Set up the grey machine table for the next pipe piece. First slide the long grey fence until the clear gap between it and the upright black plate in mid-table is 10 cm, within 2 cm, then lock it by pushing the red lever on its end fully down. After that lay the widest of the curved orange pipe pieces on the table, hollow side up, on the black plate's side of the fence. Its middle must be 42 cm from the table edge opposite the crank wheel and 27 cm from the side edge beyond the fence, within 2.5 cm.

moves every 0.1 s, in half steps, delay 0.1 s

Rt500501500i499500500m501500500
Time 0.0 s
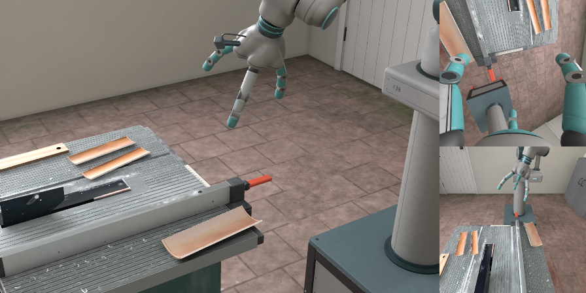C529 R511650579470591527518478596184t500394679i591553679m409553679e617534604

R500504500498496500500t500512500i490494500m510494500
R500512498494488499500
R499522496489480498500t500510499i491495499m509495499
R501528496485474497500t500507499i491495499m509495499
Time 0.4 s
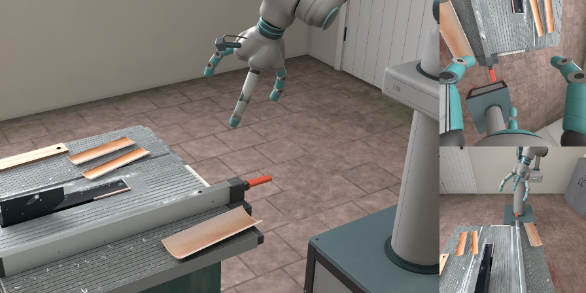C529 R511652579469592522512481597169t500406679i582547679m418547679e617534605

R499532496484470500500t500506500i490494500m510494500
R499532496482468502500t500506500i490494500m510494500
R499532496482468502500t500506500i489494500m511494500
R499532496484470502500t500507500i490494500m510494500
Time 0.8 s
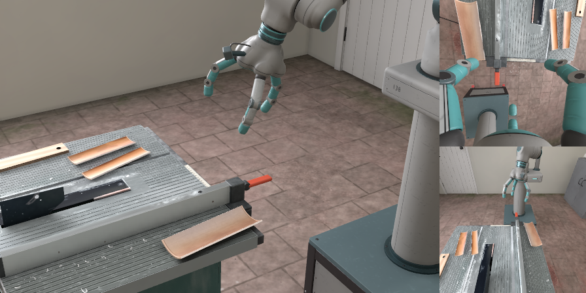C529 R511659577466594503489493599146t500414679i570541679m430541679e618533608

R501534496487470505500t500508500i490494500m510494500
R501536494490470508500t500509500i490494500m510494500
R499538494492468512500t500509500i490494500m510494500
R499538494495468515500t500509500i490494500m510494500
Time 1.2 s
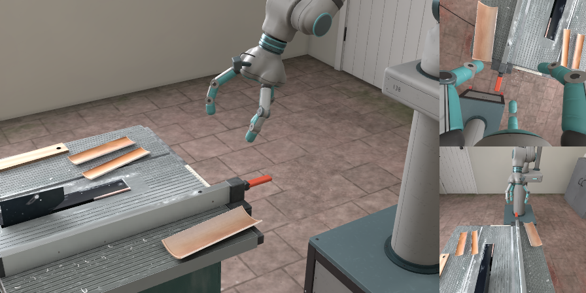C529 R511667575463592486466501594120t500424679i558533679m442533679e616533610

R500538492498470517500t500509500i490494500m510494500
R500540492502472520500t500509500i490494500m510494500
R501538494505474521500t500512500i489494500m510494500
R502536491504476520500t500512500i489494500m511494500e495524497
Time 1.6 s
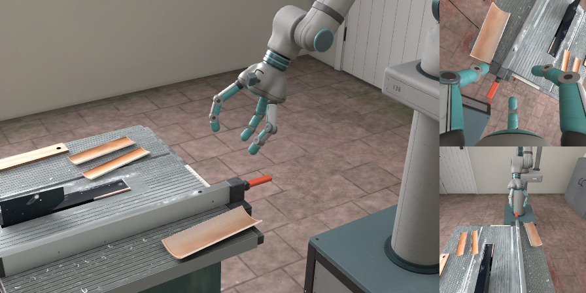C529 R510676573455586476445494584094t500435679i546526679m454526679e613536609

R502534491504478520500t500512500i495498500m505498500e497528495
R503536493507478521500t500512500i496498500m505498500
R500540492507476523500t500512500m502499500
R500542490507476523500t500501500i495497499m504497499
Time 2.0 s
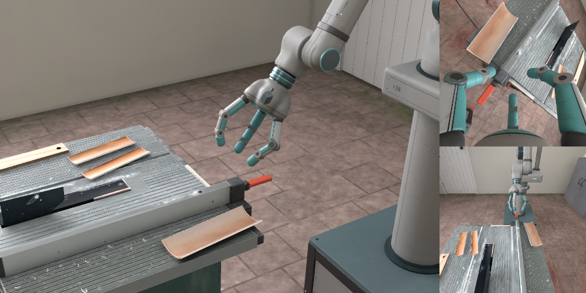C529 R510684571447580471433481572072t500451679i538522679m462523679e611541607

R502542489507476523500t500501500i499499500m501499500
R498542490507480521500t500502499i498499499m502498499
R494544493505486513500t500508498i495497498m505497498
R490546492501492506500t500501500i501500500m499500500
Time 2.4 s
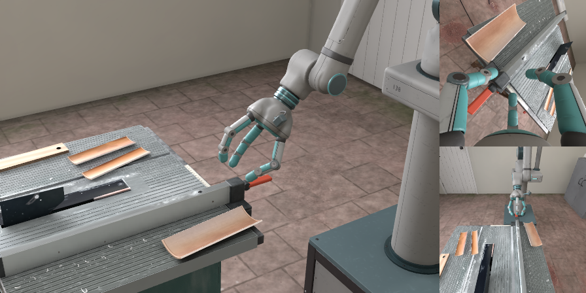C529 R510693569440572466426467559065t500455678i535521678m464521678e606548603

R486548491500496502500t500501500i498498500m503499500
R486546493t500498501i503501501m498501501
R488534494500498500500t500502500i497499500m503499500
R495518497t500501501i503502501m497502501
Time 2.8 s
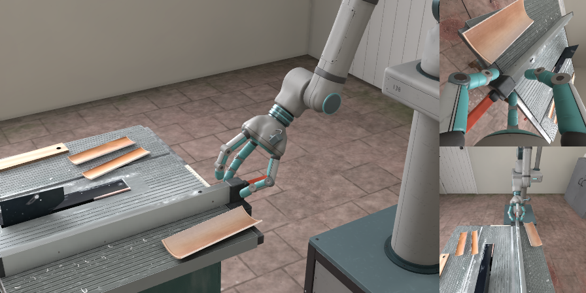C529 R507704567440572465425465556062t500456678i535519678m466520678e598557600

hold
hold
R502502500t500502500i498499500m502499500
Rt500513500i490494500m510494500
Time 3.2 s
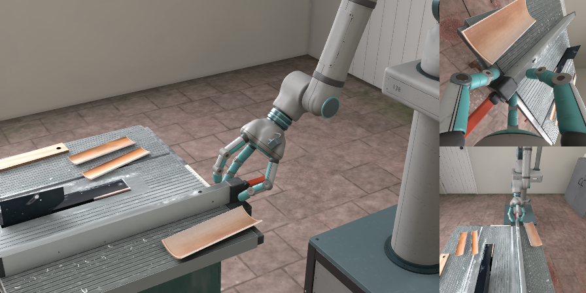C529 R506705567440572464425465556065t500458679i537521679m464521679e597559599

R500502500
R498502500t500513500i490494500m510494500
Rt500502499i498499499m502499499
Rt500504498i495497498m505497498
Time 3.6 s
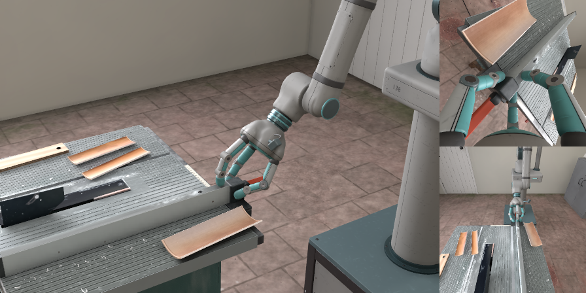C529 R506706567440572464425465556040t500471679i526515679m474515679e597559599

Rt500507497i492495496m508495496
Rt500509497i491495496m510494496
Rt500508497i491495496m508495496
hold
R501502504t500505498i495497498m504497498
R493502514
R484502528
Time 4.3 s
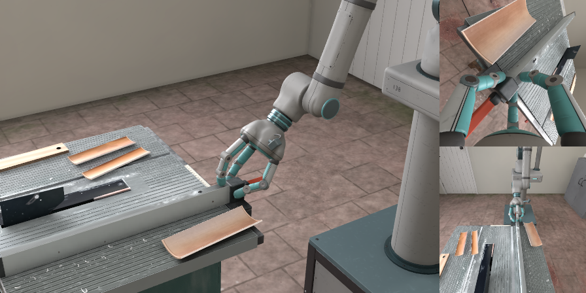C529 R506705567440571464425465556036t500472679i524514677m476515678e597559599

R480502537t500507497i494498498m505496497
R477502542t500508497i493497498m506495497
R478502538t500508496i493497497m507495496
R484502530m506495497
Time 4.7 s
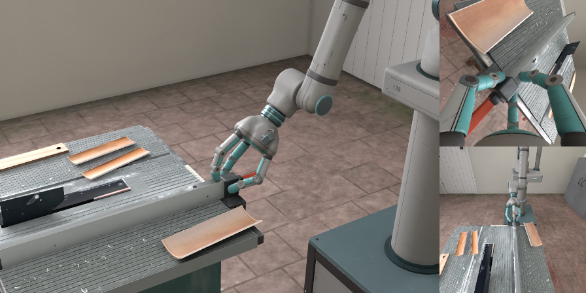C529 R502705573440571464425465556036t500471679i524513677m476514678e594560603

R490502519
R496502509
hold
hold
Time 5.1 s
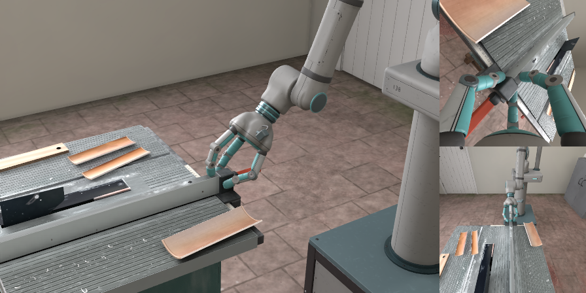C529 R500705577440571464425465556036t500471678i524513677m476514678e593560606

R505494505t500504499i497498499m503497499
R510490508t500499500i500499500m501500500
R517490511t500498500i504502501m498501500
R524492515t500496500i507504501m496502500
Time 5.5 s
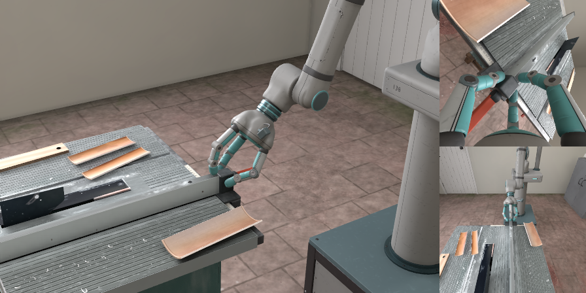C529 R501704578440572464425465556036t500470679i522512677m477515678e594559606

R543496527t500490500i511507501m489505500
R564500539t500476499i520512501m479511500
R578502546502500498500t500469500i528517502m472516501
R583502549i523514501m477513501
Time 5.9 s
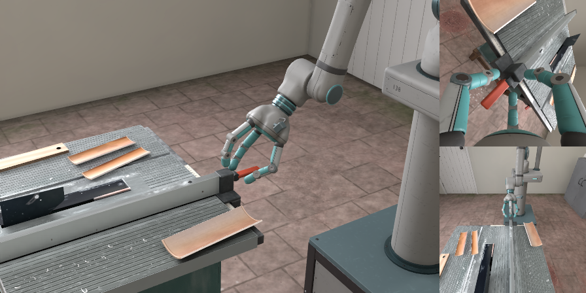C529 R513704585441572464425465556070t500452679i538521678m462522678e597555609

R580508547502500498500
R571516541502498498500
R552534531
R533552519
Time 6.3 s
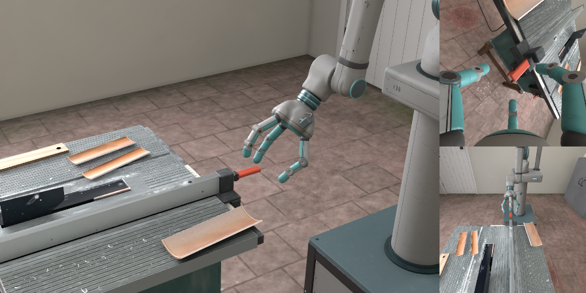C529 R529706595442573465424466555110t500435679i556532679m444533679e602552613

R517560511
R507558505498502502500
R500554500497502505500
R495554497497500505500
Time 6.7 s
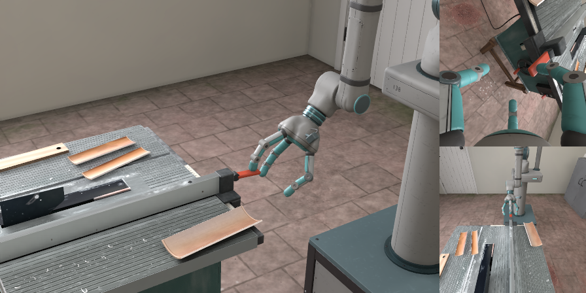C529 R533719597441572464424466556112t500435679i558533679m444533679e595561612

R486550493499500504500
R481546490499500504500
R478536486i497499500
R480526486498500502500
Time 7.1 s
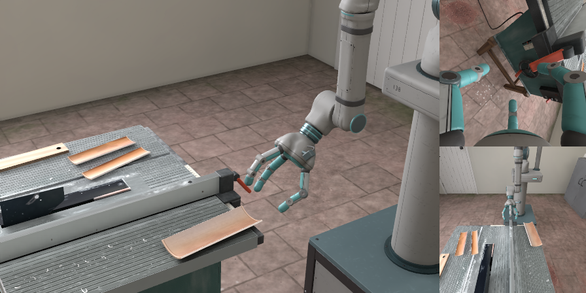C529 R529730595438569463426464556112t500435679i558533679m444533679e588574609

R486512491
hold
Ri501500500
R500500500i501500500
R502498502
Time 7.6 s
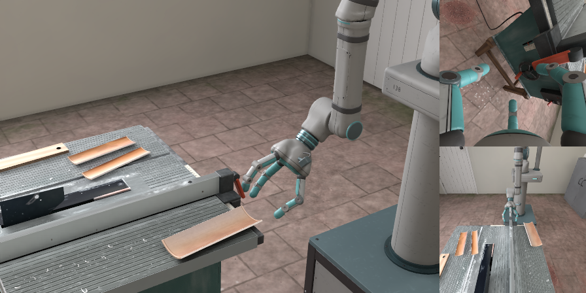C529 R527732594437568462426463556110t500435679i556533679m444533679e587578608

R516482507
R531462509
R529442500500498500500
R519426485500494500500
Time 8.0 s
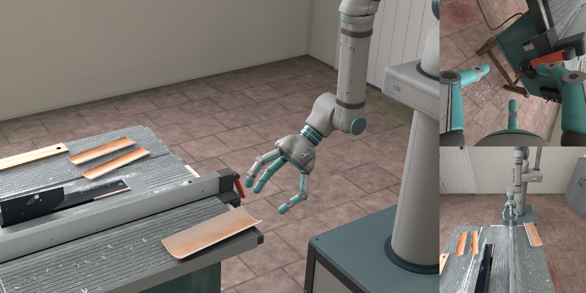C529 R530728595437568463426463556111t500435679i556532679m444533679e589574609

R510412473500492500500
R505404466500492500500
R499402459500492498500
R491406451500490498500
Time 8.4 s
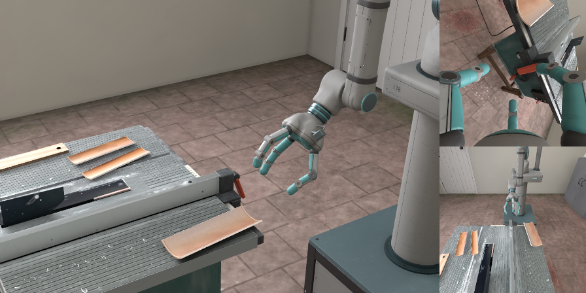C529 R534709590439568460424463553111t500435679i556532679m444533679e600556610

R477420435500490500500
R462438424498490500500
R450462417500490500500
R442482415500490500500
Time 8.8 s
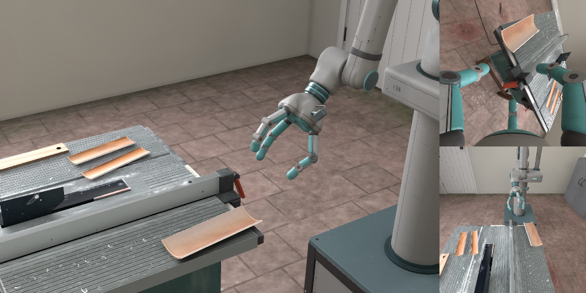C529 R529692576442568456420463547111t500435679i557532679m444533679e612544610

R437494414500492498500
R438500416500492498500
R437500414498492500500
R438502416498494500500
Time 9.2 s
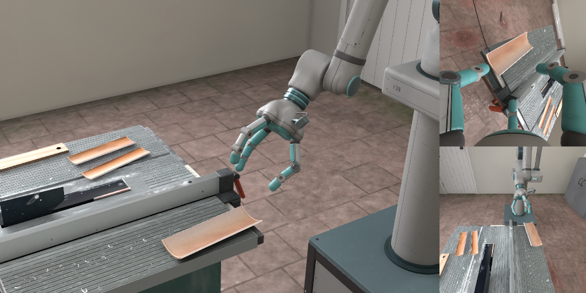C529 R516690557446569452417464542111t500435679i557532679m444533679e607548603

R438500416500494500500
R441500419500494500500
R453500437500494502500
R468502458
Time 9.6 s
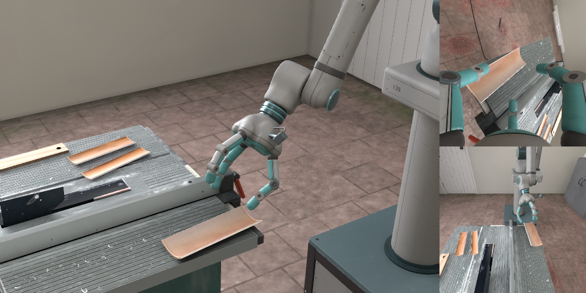C529 R502690538448569450415464538111t500435679i557532679m444533679e600555595

R483500479498498500500
hold
R500498500
hold
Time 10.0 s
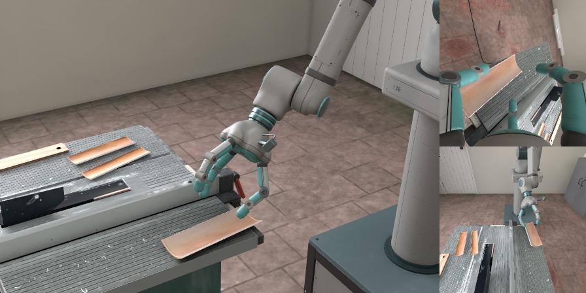C529 R498690532449569449414464536111t500435679i557532679m444533679e597558593

R500502500
R495518495
R488534491
R485542489
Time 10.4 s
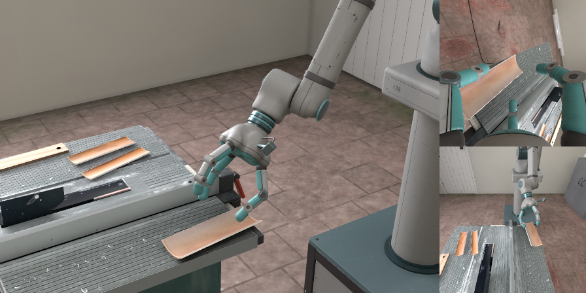C529 R497693531449569448414464536111t500435679i557532679m444533679e596559592

R485544489500498500500
R490542492
R495536495
R497530497
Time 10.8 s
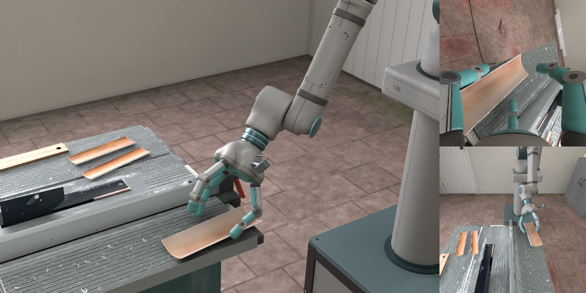C529 R494703529450569448414464536111t500435679i557532679m444533679e592568589

R498526498
R498516500
hold
hold
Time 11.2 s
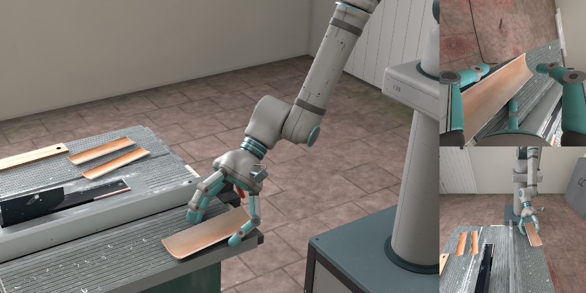C529 R494707529449569448414464536110t500435679i557532679m445533679e590572587

R502502500t500506500i495497500m504496500
R502504500t500512500i489494500m510493500
R500506500t500512500
R500506500t500511500i490494500m508494500
Rt500503499i498499499m501498499
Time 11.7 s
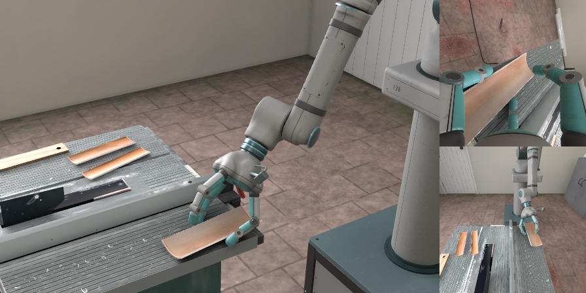C529 R494708528450569448414464536092t500443679i548528679m453528679e590573587

hold
hold
Ri501501500
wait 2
R500480502
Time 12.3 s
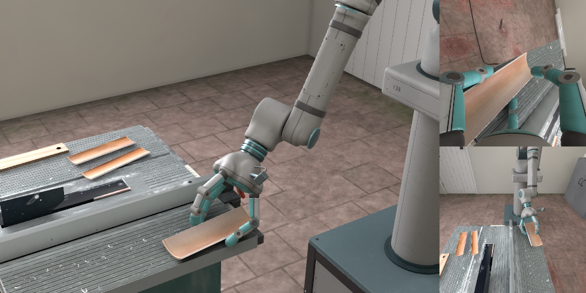C529 R494708528450569448414464536089t500444679i546527678m454527678e589573587

R500458502
R496436499t500504499i498499500m503498500
R497428503t500503500
R489428513t500503500m503499500
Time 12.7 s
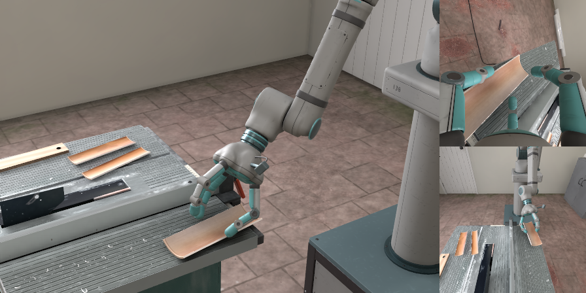C529 R494700528449569448414464536087t500446678i546527678m454526678e592567589

R479438527t500503501i497498501m502499501
R462460550t500501500i499499500
R457484555500498500500t500502500i496498500m503498500
R476498532i498499500m502499500
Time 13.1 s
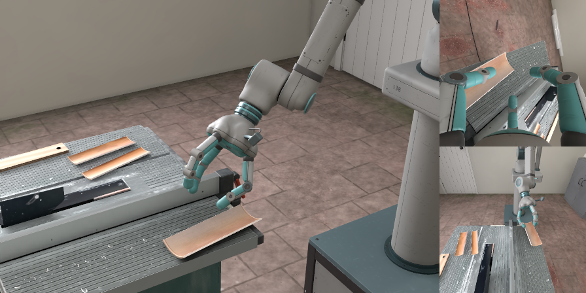C529 R489687535449569448414464536081t500449679i543525679m457525679e593558596

Rt500503500i497498500m503498499
Rt500501500m502499500
R502500498t500492500i508504500m492505500
R512508489t500483501i516509501m484510501
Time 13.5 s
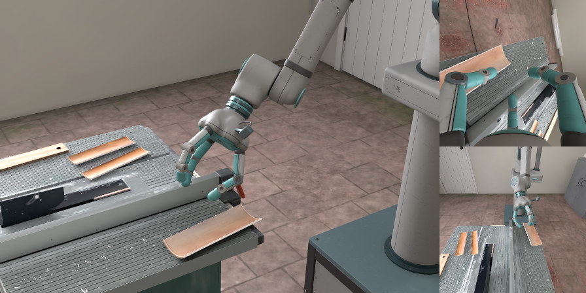C529 R486687539450569448414464535075t500452678i541523678m460523678e591558598

R522514479500502500500
R528520471500504500500t500491500
R532524468500504500500m496502500
R529536473
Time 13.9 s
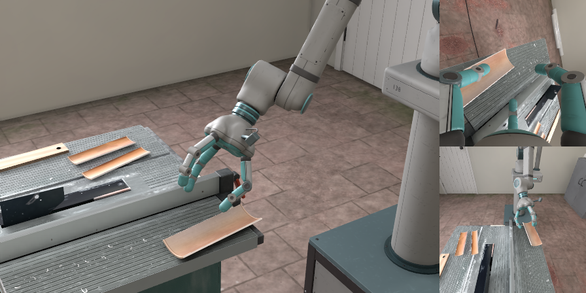C529 R490689535449569448414464536108t500435679i555532679m445532679e593560595

R519538477500502500500
R511542487
R503540495
R500538498
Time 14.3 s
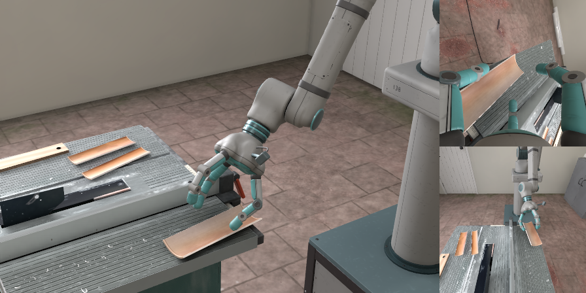C529 R494698530448569449415464538111t500434679i556532679m444533679e593565590

R498530498
R498528500
R498524500
R500514500
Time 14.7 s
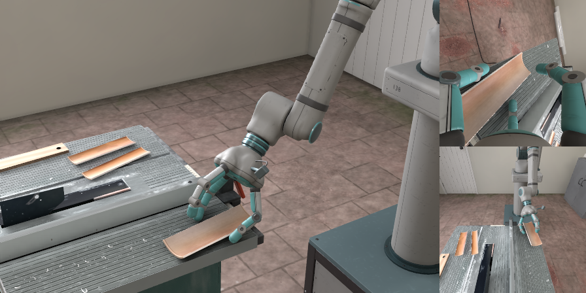C529 R494706529449569449415464537111t500434679i556532679m444533679e591570588

hold
Rm498499500
hold
Rt500507500i494497500m505495500
R500504500t500512500i490494500m509493500
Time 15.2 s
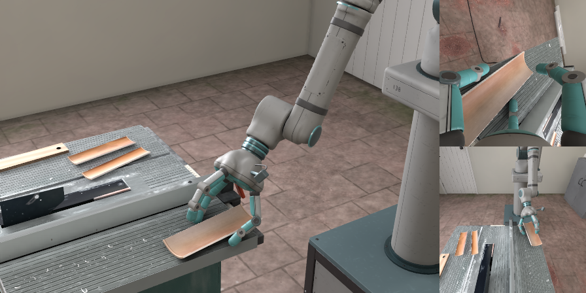C529 R494707529448569449415464538110t500434679i556532679m445534679e590572587

R500506500t500512500i490494499m510493500
R500504500t500501500i499500499m500499500
R498504502t500502499i500500499m500499499
hold
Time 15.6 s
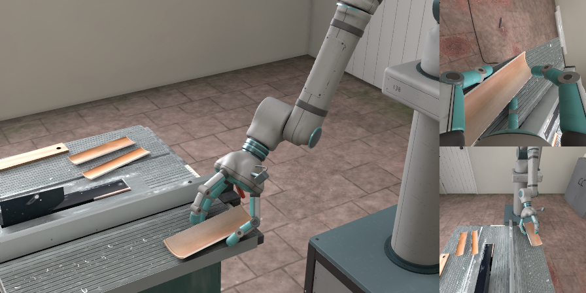C529 R494708529449569449415464538092t500442679i547527679m454528679e590572587

hold
hold
hold
R500502502
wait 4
R498500502
hold
hold
R502500502
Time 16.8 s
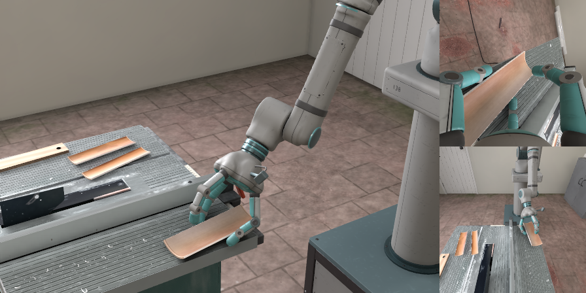C529 R494708529449569449415464538093t500441678i548528678m453528678e590572587

hold
R502500500
R502500500
hold
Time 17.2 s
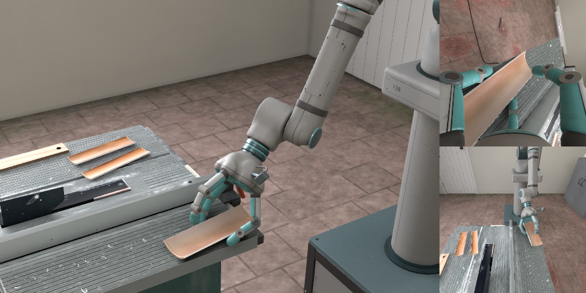C529 R495708529448569449415464538092t500442678i548528678m453528678e590572587

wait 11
R500498500
hold
hold
hold
R500500500
hold
hold
hold
Rm499500501
R500496500t500499500i501501500m497501501
Ri503502501m496502501
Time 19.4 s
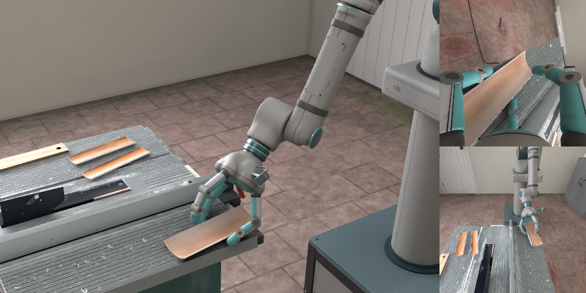C529 R495708529448569449415464538092t500442678i548528678m453528678e590572587

Rt500498501m496502501
hold
Rt500499500m497501500
Rm497501500
hold
Rt500506500i495497500m503498500
R500502502500500498500t500511500m504497500
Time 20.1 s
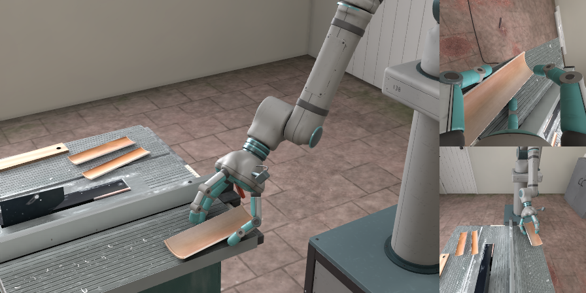C529 R495708529448569449415464538098t500440679i551530679m450530679e590572587

R500504502t500505500
R498504502498500498500t500499500i495497500m504497500
Rm504497500
Rt500502499i499499499m500499500
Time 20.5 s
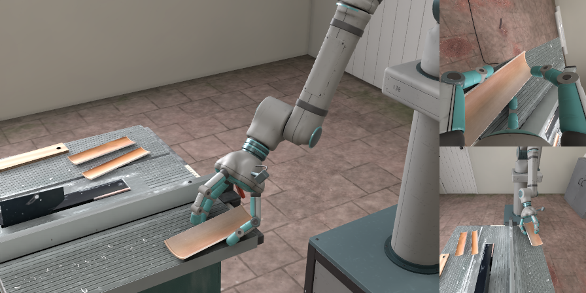C529 R495708529449569448414465538088t500443679i545526679m455527679e590572587

R500502498t500506499i497498499m502498500
hold
hold
hold
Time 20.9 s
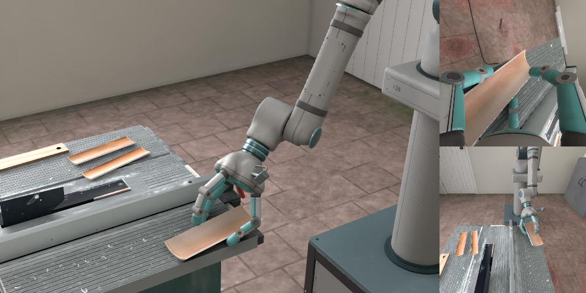C529 R495708529449569448414465538084t500444679i542524678m457527679e590572587

hold
R498496500
R498492500
R498486500
R498480500m501498499
R498472500t500505500i498499500m503497499
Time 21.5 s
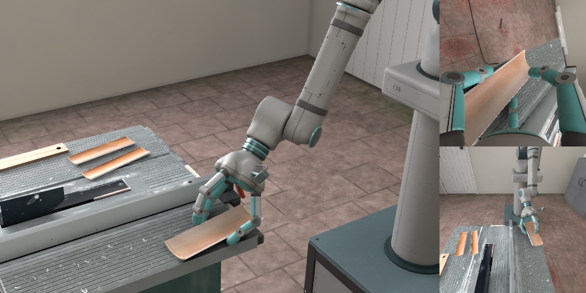C529 R495707529449569448414466538084t500444679i542524678m456526679e590572587

R500472500m504496499
R500480498
Rm504497499
hold
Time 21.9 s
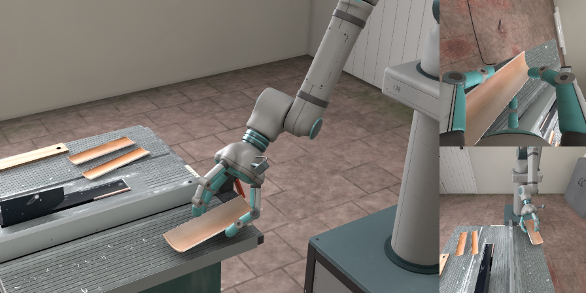C529 R495702529449569448414465538082t500446679i540523678m456527679e591568589

hold
R500480500
R500458502
R497440503
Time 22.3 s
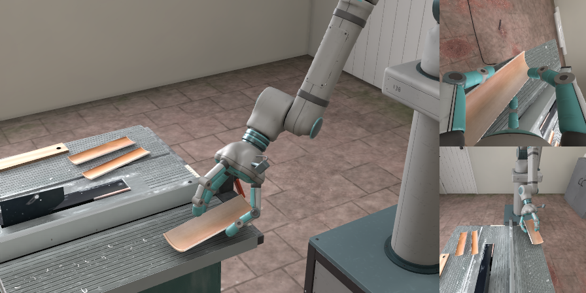C529 R495701529449569448414465538081t500446679i540523678m456527679e592567589

R492438510
R477448526
R463466545502498500500
R451484562
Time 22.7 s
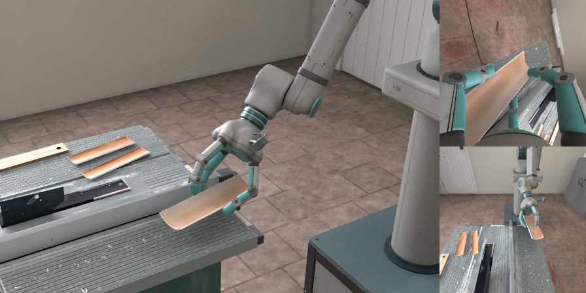C529 R492688532449569448414465538081t500446679i540523678m456527679e595559593

R443494572500498500500
R441500577500496500500
R439500575
R439500575498498502500
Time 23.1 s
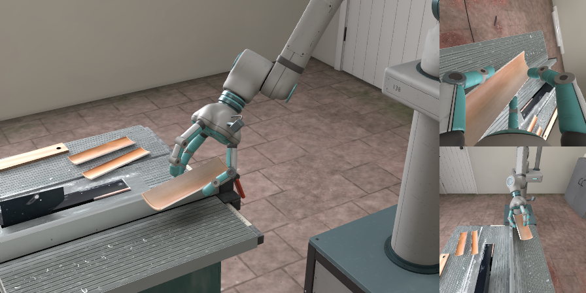C529 R480686547450570448413465536081t500446679i540523678m456527679e587558603

R439500575500498502500
R439498575500498502500
R441500573500498500500
R449510565500498500500
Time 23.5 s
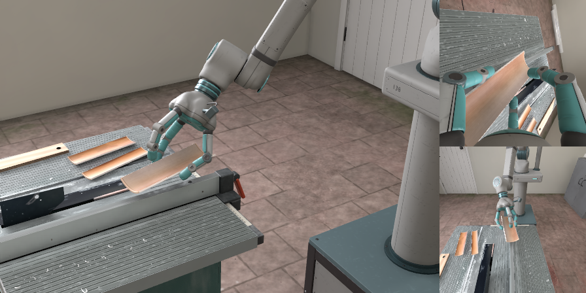C529 R466687564451569447413464534081t500446679i540523678m456527679e579563613

R460520550
R478534530
R492538510
R500526500
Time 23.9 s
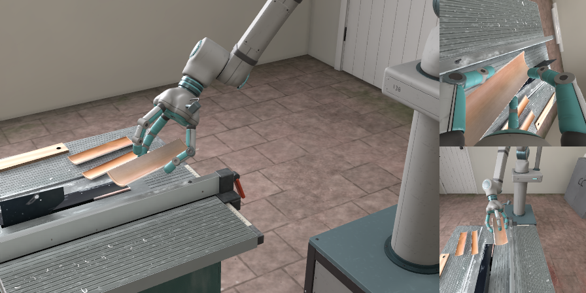C529 R457691575451569447413464533081t500446679i540523678m456527679e572570619

R500506500500500502500t500503499m504498499
R500498500
hold
R500502500
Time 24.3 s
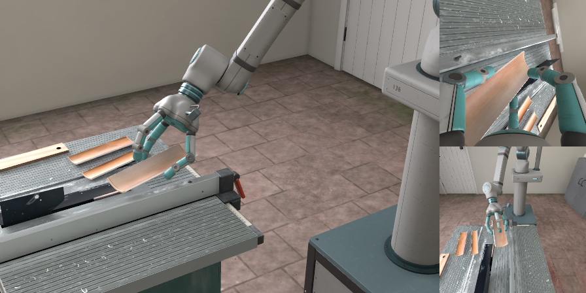C529 R457695575451569447413464533081t500447679i540523678m457528679e571572619

R502522498
R502542498
R503546497
R502538498500500500500
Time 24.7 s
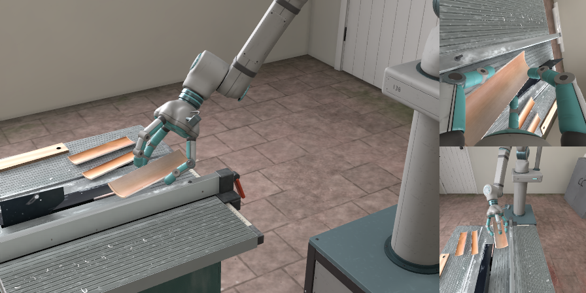C529 R457700575451569447413464533081t500447679i540523678m457528679e570576618

R502534498m503496500
R502528498
R502514500
hold
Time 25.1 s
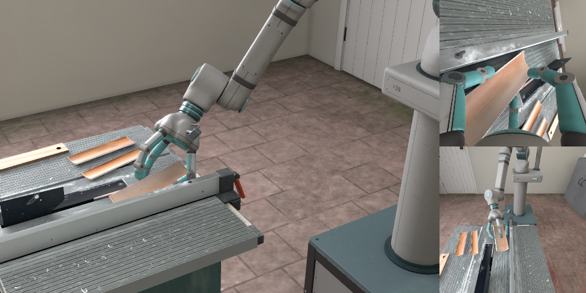C529 R458708574451569446413464533081t500447679i540523678m457528679e568581617

R500502502
hold
R500502500t500501500m502497499
Rm501499500
R500500500t500499500i501501500m499501500
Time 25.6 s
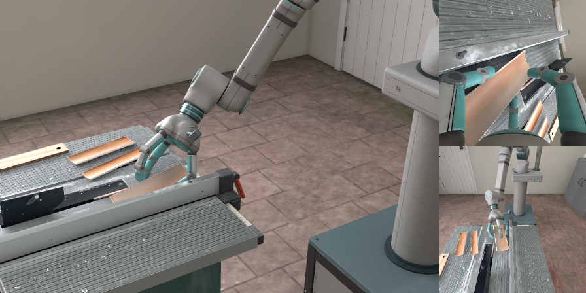C529 R458708574451569446413464533081t500447678i540523678m456528679e568581617

Rt500496500i503502500m497501500
Rt500494500i505503500m496502500
Rt500491500i510505500m494502499
Rt500491500i508505500m495500499
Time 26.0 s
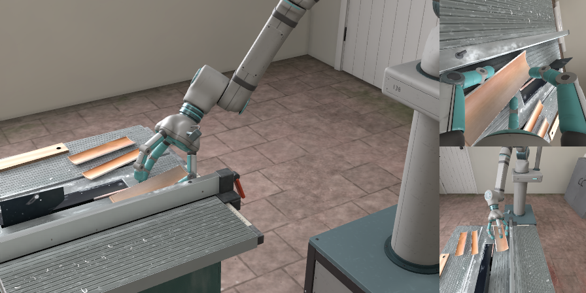C529 R458708574451569447413464533088t500445678i543525678m453530679e568581617

Rt500491501m497499500
Rt500492501m499499500
hold
R502500500t500493501i501500501
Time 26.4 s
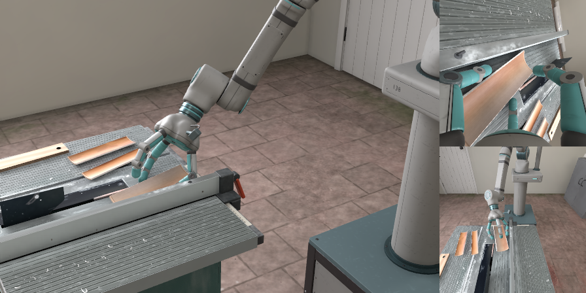C529 R457707574451569446413464533098t500440678i550529678m449530679e568581617

R502486502
R502470502
R505454503t500503500
R510446508t500507500
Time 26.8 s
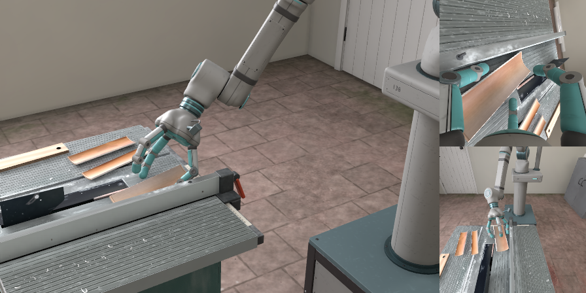C529 R458703574451569447413464533103t500434679i551529679m449530679e569578618

R519440518
R529436526
R536432531
R536432533
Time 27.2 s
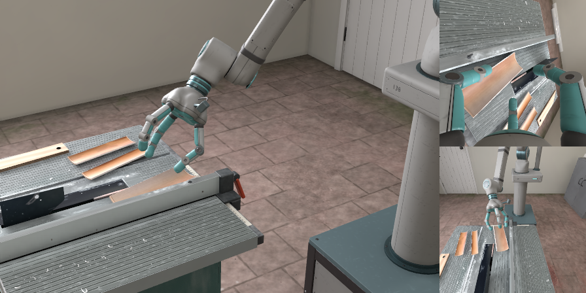C529 R463689579451569447413463533099t500440679i551529679m449530679e574566620

R530444526
R520462518
R510482510
R503494503
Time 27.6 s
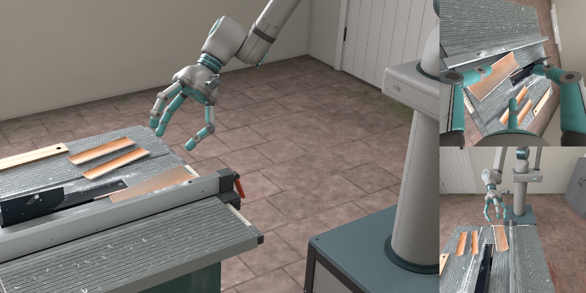C529 R469678584451569447413463533098t500441679i551529679m449530679e582555624

hold
hold
hold
hold
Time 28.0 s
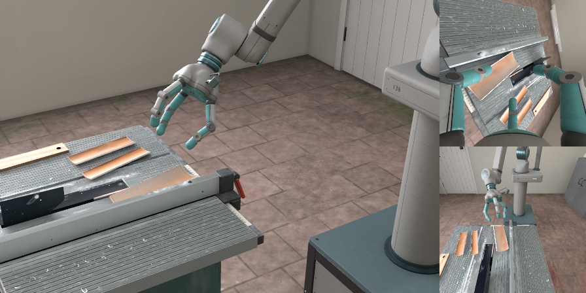C529 R469678585451569447413464533098t500441679i551529679m449530679e582555624

hold
hold
hold
hold
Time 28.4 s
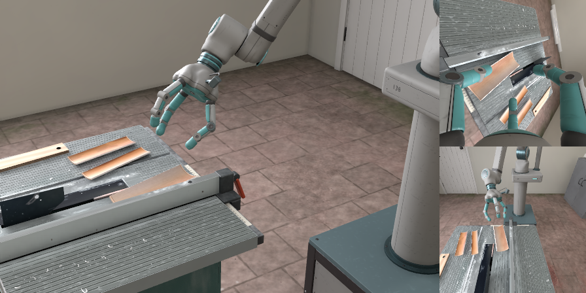C529 R469678585451569447413464533098t500441679i551529679m449530679e582555624

done
